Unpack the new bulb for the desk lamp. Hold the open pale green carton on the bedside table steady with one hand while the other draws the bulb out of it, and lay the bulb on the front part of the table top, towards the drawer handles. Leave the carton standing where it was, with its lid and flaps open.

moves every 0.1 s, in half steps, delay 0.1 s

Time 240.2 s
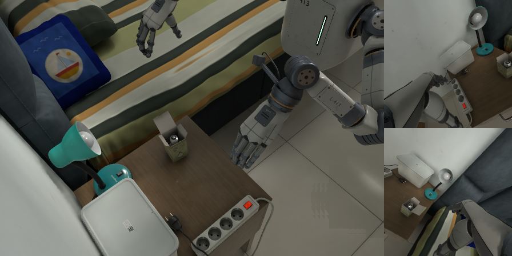C556 R473660435499600500422500438096t515488623i521606624m504606625r487607622l472604602e497648508 L532672351500600500578500563096t515512623i521394624m504394625r487393622l472396602e605664356

hold
Rm500498500
Ri498500500m500481499r500489501l500498501
Ri496500500m500456485r500458494l502476507
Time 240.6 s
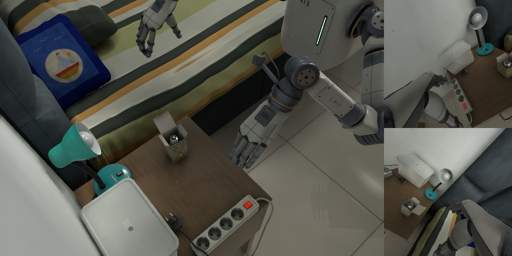C556 R473660435499600500422500438096t515488623i521606624m504601625r487604622l472604603e497648508 L532672351500600500578500563096t515512623i521394624m504394625r487393622l472396602e605664356

Ri495500500m502445462r502436467l506446496
Rm502458456r503449447l507439468
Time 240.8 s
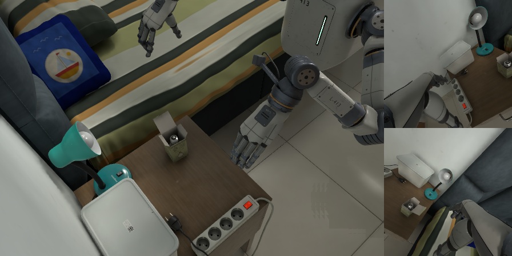C556 R473660435499600500422500438081t515488623i517606624m504562610r488563614l474578609e497648508 L532672351501600500578500563096t515512623i521394624m504394625r487393622l472396602e605664356

Ri498500500m502482468r502476456l504462454
Rl502488463
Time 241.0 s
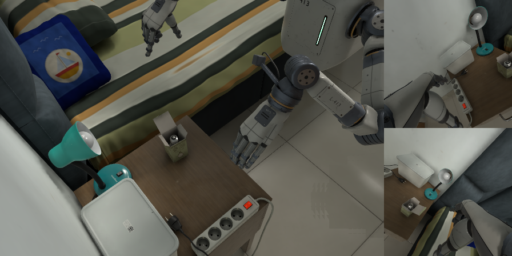C556 R473660435499600500422500438071t515488623i516604624m506544582r490540574l478538577e497648508 L532672351501600500578500563096t515512623i521394624m504394625r487393622l472396602e605664356

Rm500499494l500500483
Rt500501500i500499500m500500496r500501495l501500494 Lt500499500i500501500m500501500r500501500l500501500
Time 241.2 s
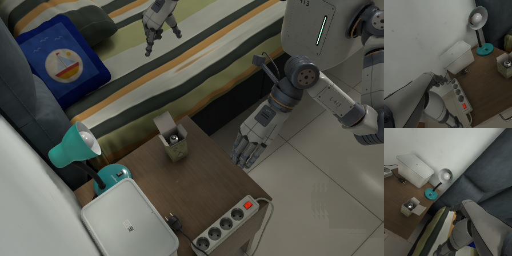C556 R473660435499600500422500438072t515488623i516605624m506544578r490539570l479539562e497648508 L532672351501600500578500563096t515512623i521394624m504394625r487393622l472396602e605664356

R500510492500506500500t500511501i500489501 L493510504506500503500t500489501i500512501m500512500r500512500l500509505
R501524477500514500500t500514501i500488501 L478524509515500510500t500495501i500502501m500502500r500507500l500504502
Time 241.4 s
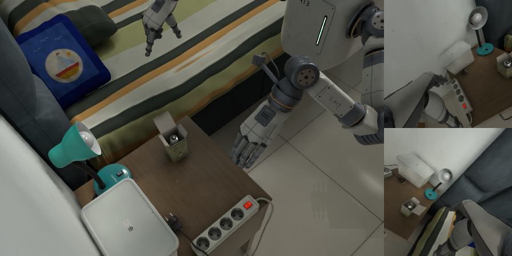C556 R473660435499600500421499438070t515489623i516604624m506544575r490540568l479539560e497648508 L532672351500600500578500563096t515511623i521396625m504394625r487394622l472397603e605664356

R503538462501520499500t500515501i500485501 L467540514521500516500t500493501i500506501m500504500
R503548456501524499500t500513500i500486500 L460548518525502521500t500498500i500501500r500504500l501503501
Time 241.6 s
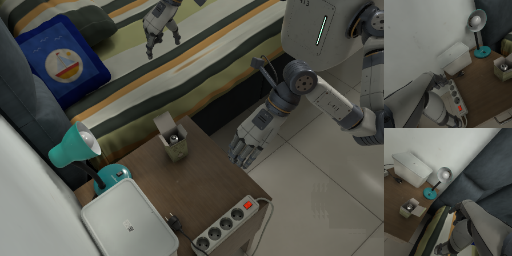C556 R473663432500600500418500443055t515499624i516594625m506544575r490540566l479539559e496649506 L529676353495600507578499563091t515505624i521399626m504400625r487402622l472402606e605666357

R502552452499526499500t500513500i500487500 L455550520529502522500t500493501i500506500m500504500
R502554449499528499500t500513500i500488500 L454552521529500522500t500497500i500497498m500505500
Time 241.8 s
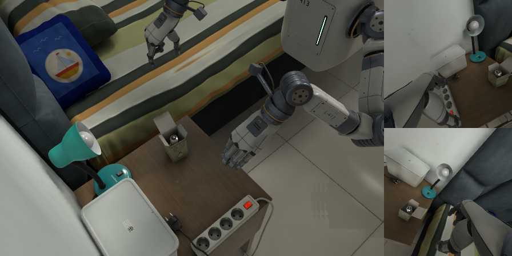C556 R473670426501600500411501454039t515509624i516583625m506544575r490540566l479539559e495652498 L523682356486597520579499562084t515502625i521405627m504401625r488404622l473406607e606673359

R503554448500530500500t500512500i500488500 L455554520529500522500i500499498m500505500r500501500
R505554449501530499500t500510500i500489500 L455554520529500522500i500500499l499497499
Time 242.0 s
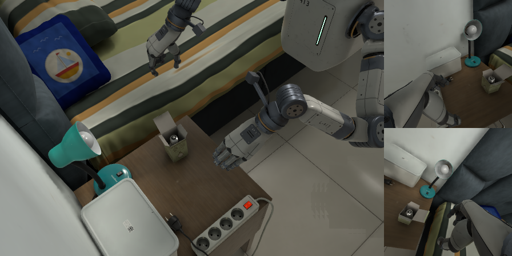C556 R473675421501600500408501461031t515515624i516578625m506544575r490540566l479539559e495653495 L519687358480594527579499562081t515500625i521404626m504404625r488405622l473408608e606675360

R505554449501528499500t500508500i499495500 L455554520529500522500t500497500i500501500m500501500
R503554448500528500500t500502500i499497500e505500444 L454554521527500524500t500492501i500503501m500502500
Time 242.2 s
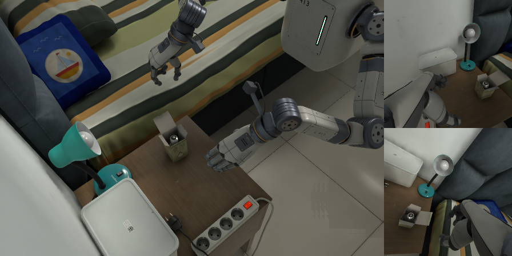C556 R474682414502600501403502474020t515522624i516570625m506544575r490540566l479539559e496656485 L512694361470587540579499561080t515500625i521405626m504406625r488405622l473406607e606683365

R503554448500528500500t500503500e506490445 L455554522527500524500t500501500i500501500m500501500
R502552449500530500500t500502499i500495499m500500499e511492438 L455554520529500522500
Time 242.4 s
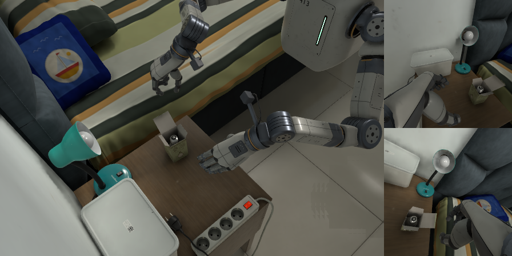C556 R474688409502600500401502485019t515523624i515570625m506544575r490540566l479539559e496655479 L507700364463579549579499561074t515496625i521406626m504407625r488405622l472405607e606687368

R503554448499530499500t500507498i501491498m500500497r500500497l500501498e515496437 L454556521529500522500m500499500
R505552449499528499500t500502500i500497500m500499500r500500499l500501500 L454556521529500522500
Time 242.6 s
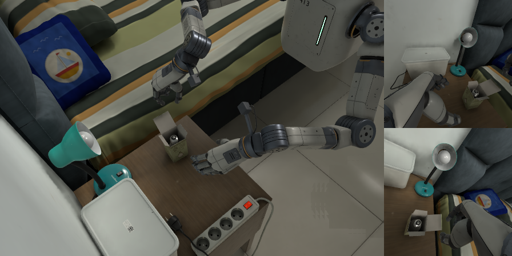C556 R475695403503600500400503496014t515526624i515566625m506544573r490540566l479539559e498654472 L501705366457570557580499561079t515500625i521406626m504406625r488405622l472404607e604691372

R503550451500526500500t500505499i500496499m500500499r500500499l500500499 L455554522527500521500
R503548453501526499500t500497501i500505501m500500502r500500502l500500501 L457552521525500521500
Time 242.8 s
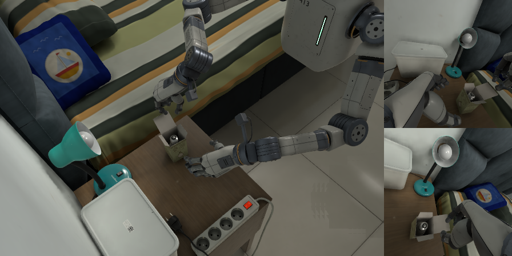C556 R475700397503600500400503506011t515527624i515565625m506543573r490540565l479540559e501656464 L496711369452559565580499560080t515500625i521406626m504406625r488405622l472404607e601694377

R504544461501522499500i500504501r500500501 L460548518523500519500
R503536468500518500500e529498452 L467540514521500516500
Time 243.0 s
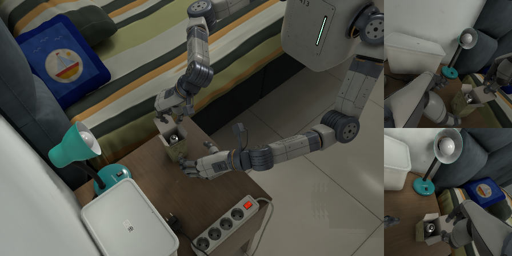C556 R475705393504600500401504515014t515526624i516567625m506543574r490540566l478539559e505657457 L492716371448549570580500560080t515500625i521406626m504406625r488405622l472404607e597696381

R502524479499512501500 L478526509512500510500
R500508492 L490510504
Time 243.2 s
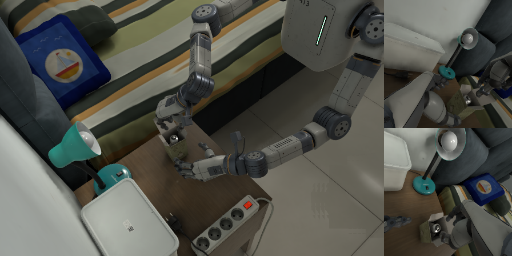C556 R476708390503600500402503520016t515525624i516569626m506543574r490540566l478540559e507656453 L489719372446543572580500560080t515500625i521406626m504406625r488405622l472404607e594696384

hold
L500500500500500500500
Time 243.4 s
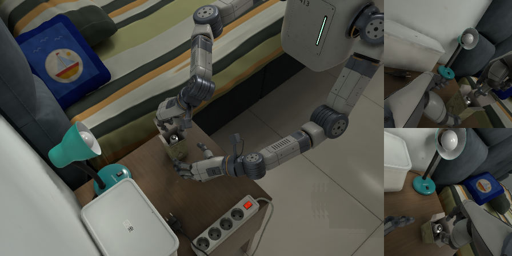C556 R476708390503600500402503521016t515525624i516569626m506543574r490540566l478540559e508656453 L488719372446542572580500560080t515500625i521406626m504406625r488405622l472404607e593696384

hold
hold
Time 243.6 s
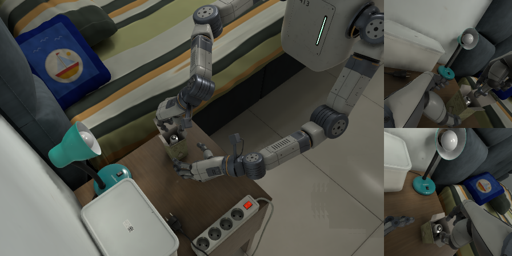C556 R475708390503600499402503521016t515525624i516569626m506543574r490540566l478540559e508656453 L488719372446542573580500560080t515500625i521406626m504406625r488405622l472404607e593696384

R500504500 L495506507
R499512501499502499500 L488518517
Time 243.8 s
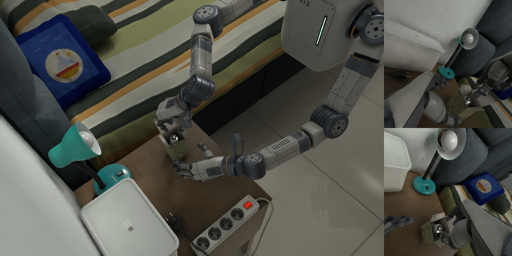C556 R475708390503600499402503521016t515525624i516569626m506543574r490540566l478540559e508657453 L488720373446542573580500560080t515500625i521406626m504406625r488405622l472404607e593696384

R497518503 L481526526
R497518503 L476528533
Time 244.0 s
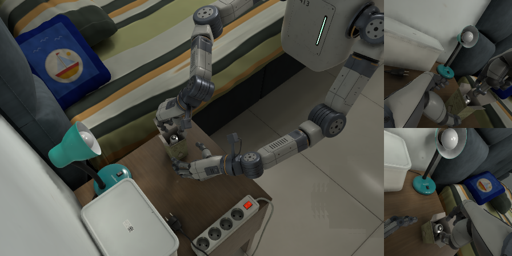C556 R475710390504600499402504521016t515525624i516569626m506543574r490540566l478540559e508657453 L487722375446542573580500560080t515500625i521406626m504406625r488405622l472404607e592696385

R497516503 L473526536
R497516503 L475522537
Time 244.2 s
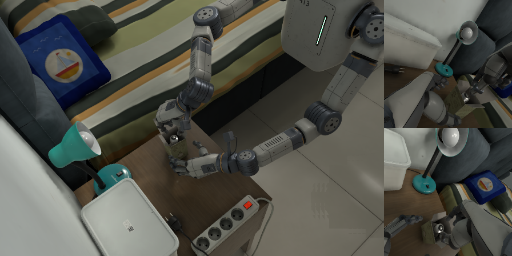C556 R475712390504600499402504521016t515525624i516569626m506543574r490540566l478540559e508658453 L484725379446542573580500560080t515500625i521406626m504406625r488405622l472404607e589696387

R497516503 L476516536500502500500
R499514501 L478512532
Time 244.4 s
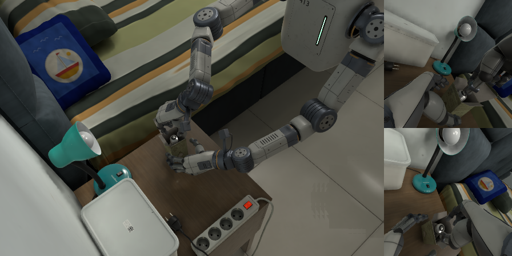C556 R475714391504600499402504521016t515525624i516569626m506543574r490540566l478540559e508659454 L481728384446542573581500559080t515500625i521406626m504406625r488405622l472404607e585696391

R499512501 L481506526
R500510500500502500500 L485506522
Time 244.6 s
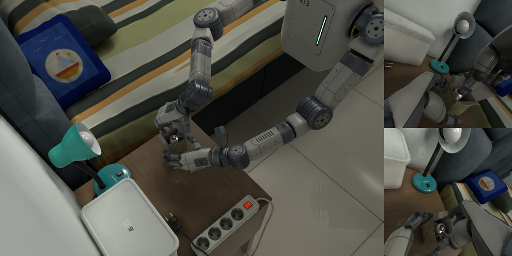C556 R475715391504600499402504521016t515525624i516569626m506543574r490540566l478540559e508660454 L478728387447542573581500559080t515500625i521406626m504406625r488405622l472404607e583695393

R499506501 L490504515
hold
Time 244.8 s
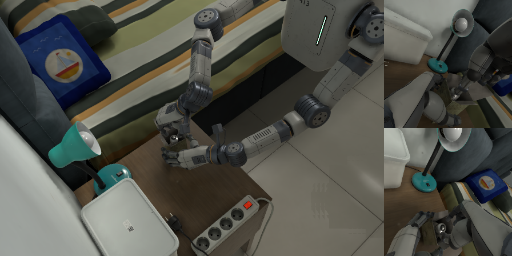C556 R474716391504600499403504522016t515525624i516569626m506543574r490540566l478540559e508660453 L477729388447542573581500559080t515500625i521406626m504406625r488405622l472404607e582695393

hold
R500502500
R501510501
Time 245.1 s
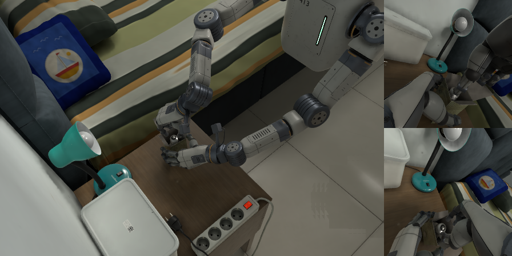C556 R474716391504600499403504522016t515525624i516569626m506543574r490540566l478540559e508660453 L477729389447542573581500559080t515500625i521406626m504406625r488405622l472404607e582695394

R501518501500498500500 L499500499
R501522501
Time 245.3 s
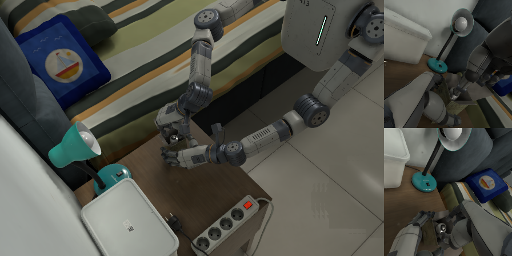C556 R475717391504600499403504522016t515525624i516569626m506543574r490540566l478540559e508661454 L477729389447542573581500559080t515500625i521406626m504406625r488405622l472404607e582695394

R501520501t500505500i500494500 Lt500495500i500505500m500506500r500506500l500505502
R500514500 Lt500489500i500511500m500512500r500512500l500511502
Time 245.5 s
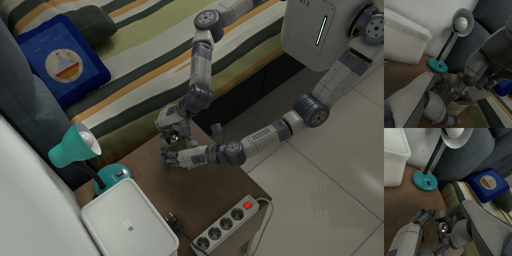C556 R475720392504600499402504521016t515525624i516569626m506543574r490540566l478540559e509662454 L477729388447542573581500559080t515500625i521406626m504406625r488405622l472405607e582694393

R499508499i500494500 Lt500489500i500511500m500512500r500512500l500511502
Rt500501500i500497499 Lt500490500i500511500m500510500r500510500l500506500
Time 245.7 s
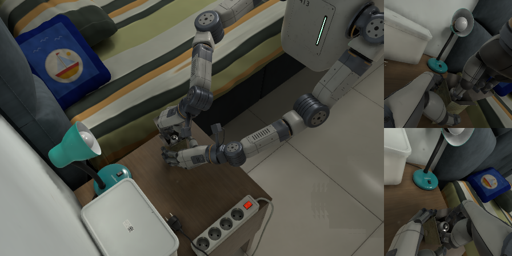C556 R475721391504600499402504521012t515528624i515565626m506543574r490540566l478540559e509662453 L477729388447542573581500559065t515493625i521413626m504414625r488414622l473413609e582694393

Rt500505499i500493498m500500499r500500499 Lt500497500i500504500r500505500l500504500
R501504501t501510497i501489496m500500497r500500497l500500497 Lt500502500i500499500m500501500r500500499l500504500
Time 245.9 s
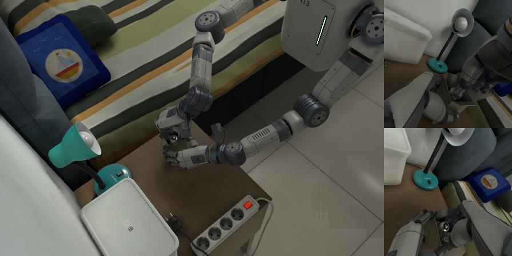C556 R474721391504600499402504521012t515527625i515565626m506543574r490540566l478540559e509662453 L477729388446542573581500559058t515490625i521417626m504417626r488417622l473416609e582694393

Rt501512497i501489497l501500497 Lt500496500i500501500r500501500l500504500
Ri502489497m500500497r500500497 Lt500490499i500504499m500501499
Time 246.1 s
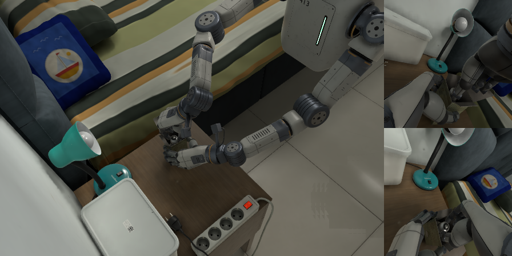C556 R475721391504600499402504521011t515528624i515563625m506544573r490540564l478540558e509662454 L477729388446542573581500559059t515492625i521418626m504418626r487418621l472419609e582694393

Rm500500497r500500497l501501498 Lt500487499i500506499m500502499r500501500l500501500
Rm500500497l501501498
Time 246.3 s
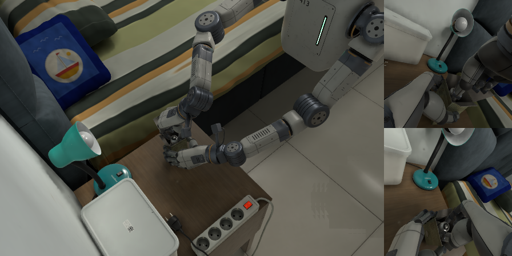C556 R475721391504600499402504521011t515528624i515563625m506544571r490540563l479540556e509662454 L477729388447542573581500559057t515490625i521419625m504418625r487418622l472419609e582694394

Rm500500497r500500497l500500498 Lt500487499i500506500m500505500l501502500
R500500500i501490497m500500497r500500497l500500498 Lt500488499
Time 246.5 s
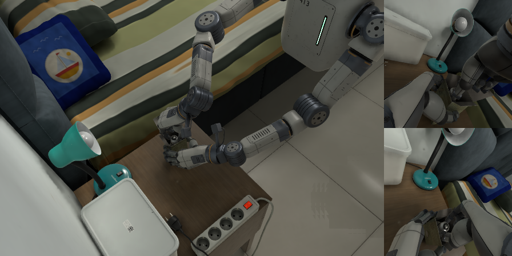C556 R475721391504600499402504521011t515528624i516563625m506544569r490540561l479540555e509662454 L477729388447542573581500559056t515490624i521419625m504418625r487418621l472419609e582694394

R500486500
R500466500t501512497m500500497r500501497l500501498
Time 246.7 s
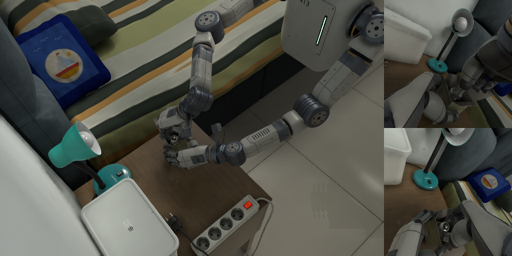C556 R475721391504600499402504521011t515528624i515563625m506544567r490540559l479540553e509662454 L477729388447542573581500559056t515490624i521419625m504419626r487418621l473419609e582694393

R500444500501498501500t501508498i501493498m500500497l500501498
R503432500501496501500t501505499i501496499m500501498r500501499l500501499
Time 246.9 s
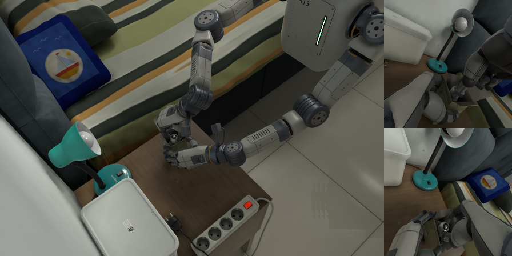C556 R475716391503600499402504521011t515528624i515563625m506544566r490541558l478541552e508659454 L477729388446542573581500559056t515490624i521419625m504419626r487418621l473420609e582694393

R501418499500494503500r500501501l500500501
R501410499501492504500t500505499m500500501
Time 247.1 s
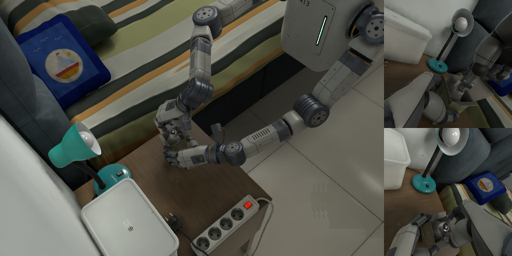C556 R475708391503600499402503519012t515528624i515564625m506544564r490541557l478541552e506655455 L477729388446542573581500559056t516490624i521419625m504419626r487418621l473420609e582694393

R503412500501490504500m500500502
R504426499503492503500
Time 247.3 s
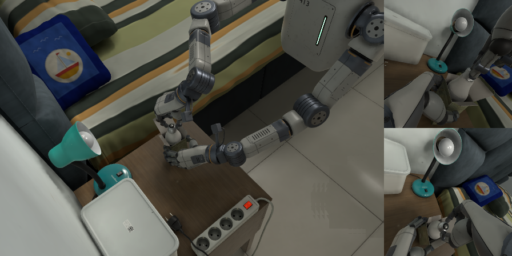C556 R475698391501600500401501516012t515528624i516564625m506544565r490542558l478541553e505650456 L477729388447542573581500559056t516490624i521419625m504419626r487418621l473420609e582694393

R503458500501496501500
R501484499
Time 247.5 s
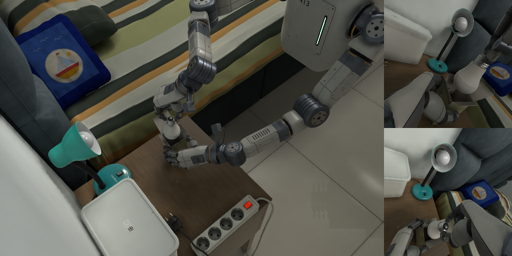C556 R475691391500600500401500514012t515527624i516564625m506544566r490542558l478541553e505647456 L477729388447542573581500559056t516490624i521419625m504419626r487418621l473420609e582694394

hold
hold
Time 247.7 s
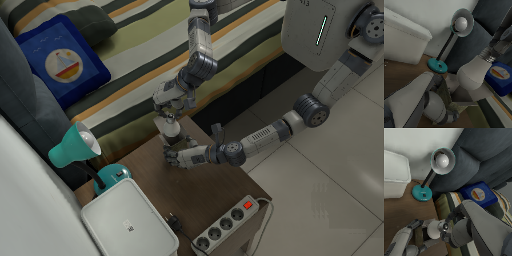C556 R475690391500600500401500513012t515527624i516564625m506545566r490542558l478541553e505647456 L477729388447542573581500559056t516490624i521419625m504419626r487418621l473420609e582694394

R512484486 Lt500491499i500504499m500503499
R525468474497500500500 Lt500497500i500502500m500501500l500501500
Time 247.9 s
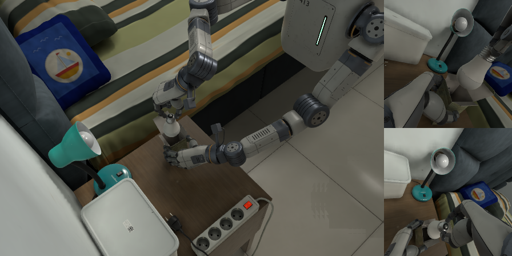C556 R475690391500600500401500513012t515527624i516564625m506545566r490542558l478541553e505647456 L477729388447542573581500559056t516490624i521419625m504419626r487418621l473420609e582694393

R534466472489500502500e507478490 Lt500501500i500499500m500499500r500499500l500499500
R536476477480500502500e495480510 L503500497t500503500i500496500m500496500r500496500l500496500
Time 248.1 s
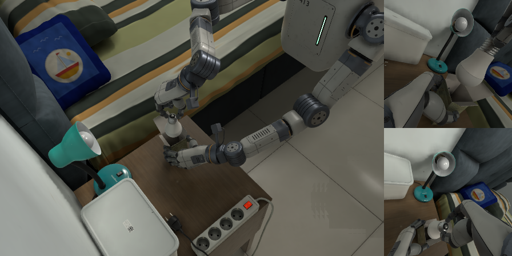C556 R479686387500600498401500513012t515528624i516564625m506545566r490542558l478541553e506644453 L477729388446542573581500559057t516491624i521419625m504419625r487418621l472420609e582694394

R535486482474500502500 L510498485t500505500i500495500m500495500r500494500l501497500
R535500484472500505500 L521494467t500516500i500483500m500483500r500484500l500484497
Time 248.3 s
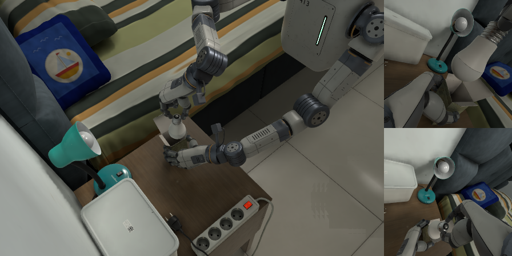C556 R483683385499599490401500513012t515527624i516564625m506545566r490542558l478541553e505643455 L477729388447542573581500559061t516492624i521417625m504416626r487415621l472417609e583695393

R530516488472500505500 L533490450t500516500i500486501m500482500l500483496
R530532488470500503500 L542486439r500489500l500488496
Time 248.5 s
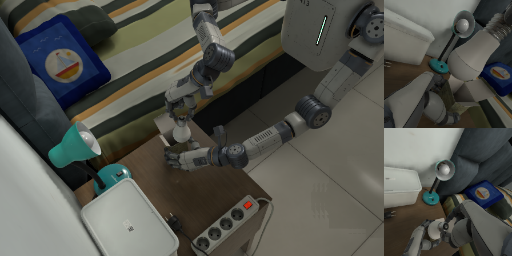C556 R487684383496598479401499513012t515528624i516564625m506545566r490542558l478541553e504645457 L480728384446542573581500559080t516502625i521407626m504407626r487406622l473408608e585695390

R529550487473500503500 L554482431i500495499m500495499r500494500l500494497
R526566487476500503500 L564478427t499500500
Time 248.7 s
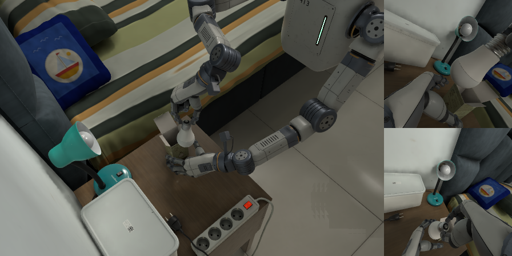C556 R490688381495595468401500513012t515528624i516564625m506545566r490542558l478541553e503650459 L485726376446542573581500559094t516508624i521402626m504398626r487400622l473402606e590696387

R523574487479500501500 L569478428l499496498
R519580488482500501500 L572476431501500499500
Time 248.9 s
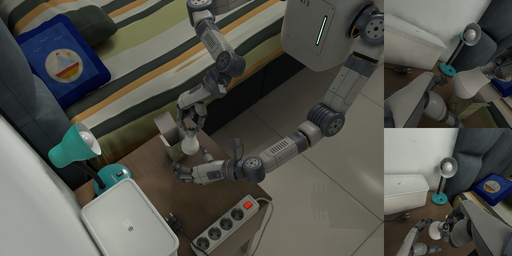C556 R493696379494591460401500513012t515528624i516564625m506545566r490542558l478541553e503655461 L493724368446542573581500559095t515509624i521399625m504398625r487398622l473400605e595696383

R516582488483500502500 L572476431
R519580488486500502500 L572476431e550488462
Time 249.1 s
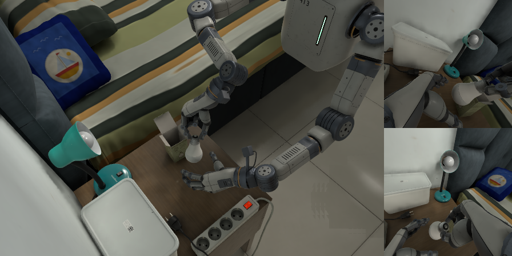C556 R495704378494589454401500513012t515528624i516564625m506545566r490542558l478541553e504660461 L501721361446542573580500559095t515508624i521399625m504398625r487398622l472400605e601696379

R517572489486500502500e510522493 L572476431
R515564489486500502500e508504488 L572476431
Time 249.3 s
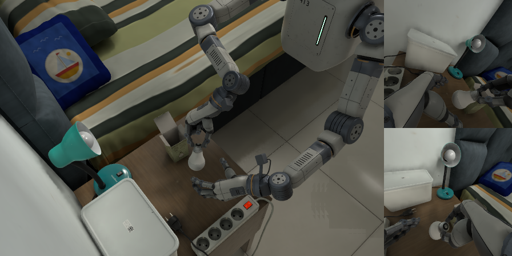C556 R497713376494586449401500513012t515528624i516564625m506545566r490542558l478541553e505664461 L509718353446542573580500560095t515508624i521399625m504398625r487398622l472400605e606694375

R512550492490500501500t501506499i500495499r500500501l501499501e508500485 L569476433
R510540496493500501500t501507498i500494498e508502488 L566478436
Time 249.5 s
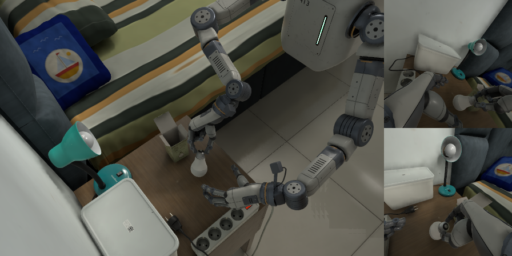C556 R498720375493583445401500513012t515528624i516564625m506545566r490542558l478541553e506664459 L517716346446542573580500559095t515508624i521399625m504398625r487398622l472400605e610692372

R504530507t502509498i501493498m500500499r500500499l501500500e501502499 L559480446
R504524519t501505499i500495499l500501499e497498503 L545486458
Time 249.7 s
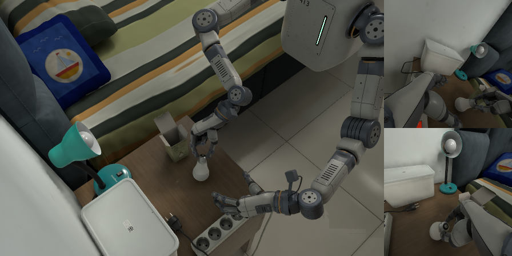C556 R499723374493582444401500513012t515528624i515564625m506545566r490542559l479540554e506664459 L522714341446542573580500559095t515508624i521399625m504398625r487398622l472400605e611691370

R503522530m500499500r499500500e491492511 L525492477
R504524537l500500501e489498518
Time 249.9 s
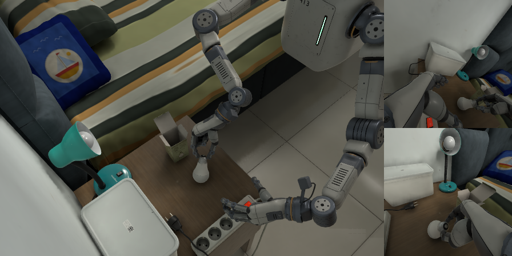C556 R499725376493582443401500513011t516528624i515564625m506545565r490542558l479541553e506664459 L527712336446542573580500559095t515508624i521399625m504398625r487398622l472400605e612689368

R503530538t500504499i501495499m500500501r500500501e492508521 L500500500
R504534537500502500500t500503499i501496499
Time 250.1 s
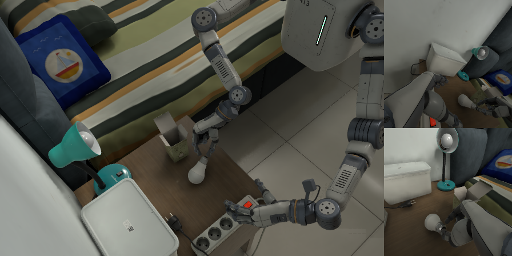C556 R500729381493582443401500513005t516532623i516560625m507544566r490542559l478541553e504664462 L528711335446542573580500559095t515508624i521399625m504398625r487398622l472400605e613688368

R503534530t499501501i500501501m500500509r500499507l501498506
R503530521500500500500t500499500i499500500m500500508 L500502500
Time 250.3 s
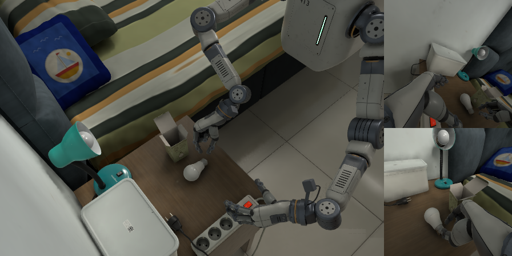C556 R500732384493582443401500513003t516533623i516558624m507544566r490542559l478541554e504665463 L529711335446542573580500559095t515508624i521399625m504398625r487398622l472400605e613688368

R501514510t499497501i499502501
Rt500501500i500499500l500500501
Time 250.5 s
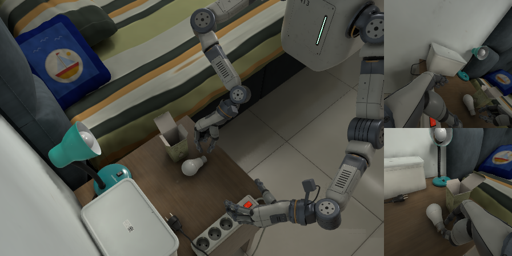C556 R501735387493582443401500513003t515533624i516559625m507544573r490540565l479539559e504667465 L529712335446542573581500559095t515508624i521399625m504398625r487398622l472400605e613688368

Rt500499501i500501501
R500500500t500502500i500498500
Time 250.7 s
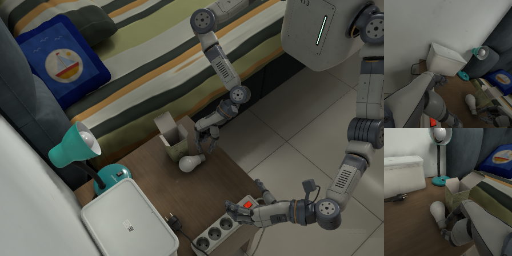C556 R501735387493582443401500513004t515532624i516559625m507544574r490541566l479539559e504667465 L529711335446542573581500559095t515508624i521399625m504398625r487398622l472400605e613688368

Ri500501500
Rt500501500
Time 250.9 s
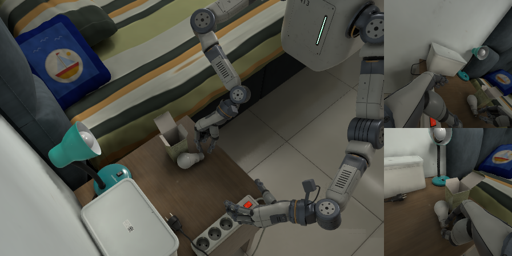C556 R501735387493582443401500513004t515533624i516559626m507544574r490541566l479539559e504667465 L528711335446542573581500559095t515508624i521399625m504398625r487398622l472400605e613688368

Rt500498500i500504500
R507488505i499504500
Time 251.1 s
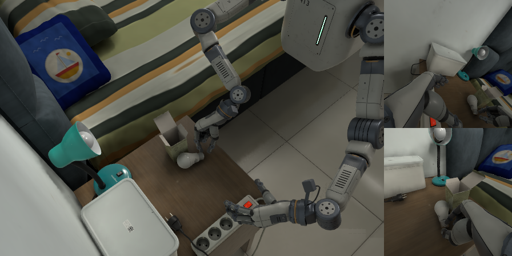C556 R501735387493582443401500513004t515533624i516560625m507544574r490541566l479539559e504667465 L528711335446542573581500559095t515508624i521399625m504398625r487398622l472400605e613688368

R514470512t499497500
R522450521t500492500i500508500
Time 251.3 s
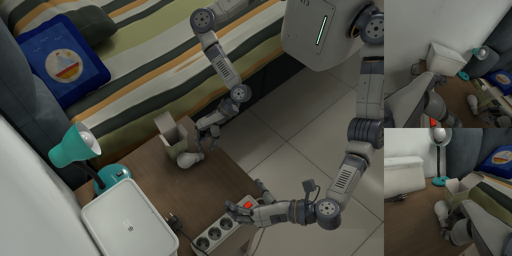C556 R502732389493582443401500513007t515531624i515563625m507544574r490541566l479539559e503665466 L528711335446542573581500559095t515508624i521399625m504398625r487398622l472400605e613688368

R527436527t500497500i500503500
R531428534t500487500i500513500
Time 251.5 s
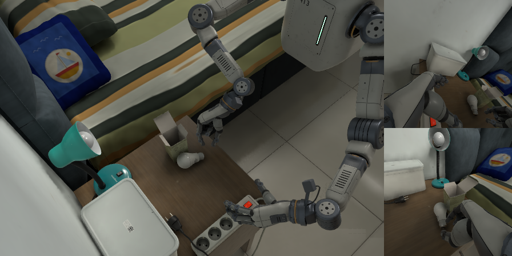C556 R505727391492582443401500513012t515528624i515566625m507544574r490541566l479539559e502664467 L529711335446542573581500559095t515508624i521399625m504398625r487398622l472400605e613688368

R534420540t500487500i499512500
R532426538t500489500i500511500
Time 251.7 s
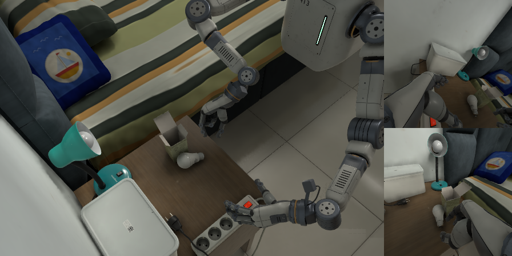C556 R509717396493582443401500513025t515520624i515574625m507544574r490541566l479539559e499658470 L529711335446542573581500559095t515508624i521399625m504398625r487398622l472400605e613688368

R526440531i500505500e491464508
R515462519e494470503
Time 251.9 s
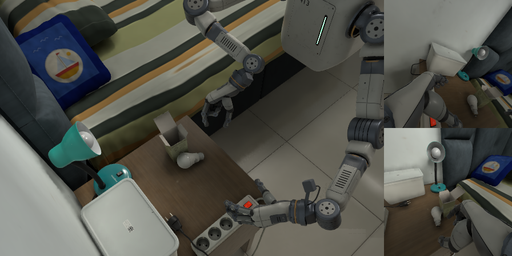C556 R512710399493582443401500514031t515515624i515579625m507544574r490541566l479539559e498654471 L529711335446542573581500559095t515508624i521399625m504398625r487398622l472400605e613688368

R507484507e499484499
hold
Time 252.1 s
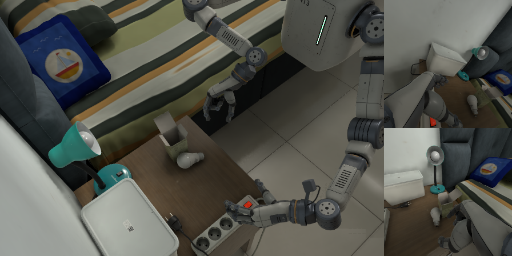C556 R513708400492582443401500514032t515515624i515579625m507544574r490541566l479539559e498652471 L529711335446542573581500559095t515508624i521399625m504398625r487398622l472400605e613688368

hold
hold
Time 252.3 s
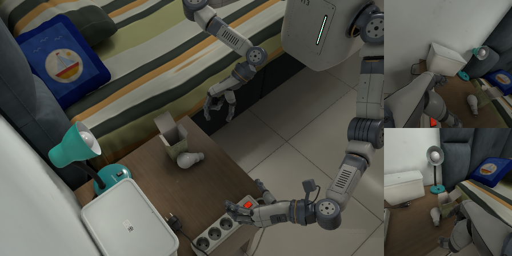C556 R513708400493582443401500514032t515514624i515579625m507544574r490541566l479539559e498652471 L529712335446542573580500559095t515508624i521399625m504398625r487398622l472400605e612688368

hold
hold
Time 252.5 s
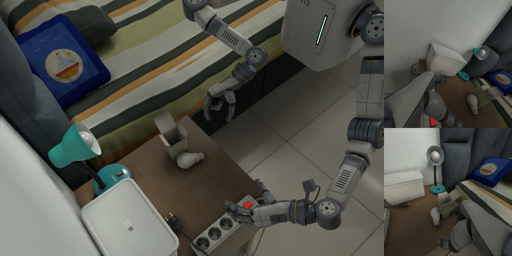C556 R513708400493582443401500514032t515514624i515579625m507544574r490541566l479539559e498652471 L529712335446542573580500559095t515508624i521399625m504398625r487398622l472400605e612688368

hold
hold
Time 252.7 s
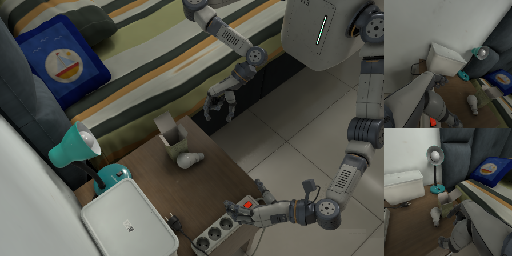C556 R513708400493582443401500514032t515514624i515579625m507544574r490541566l479539559e498652471 L528711335446542573581500559095t515508624i521399625m504398625r487398622l472400605e612688368

hold
hold
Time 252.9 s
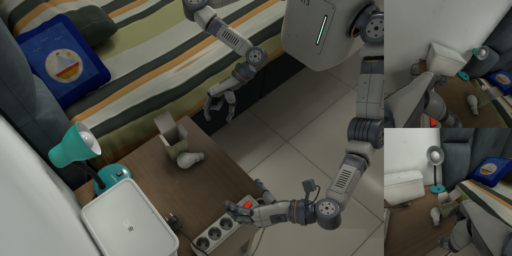C556 R513708400493582443401500513032t515514624i515579625m507544574r490541566l479539559e498652471 L528711335446542573581500559095t515508624i521399625m504398625r487398622l472400605e612688368

done
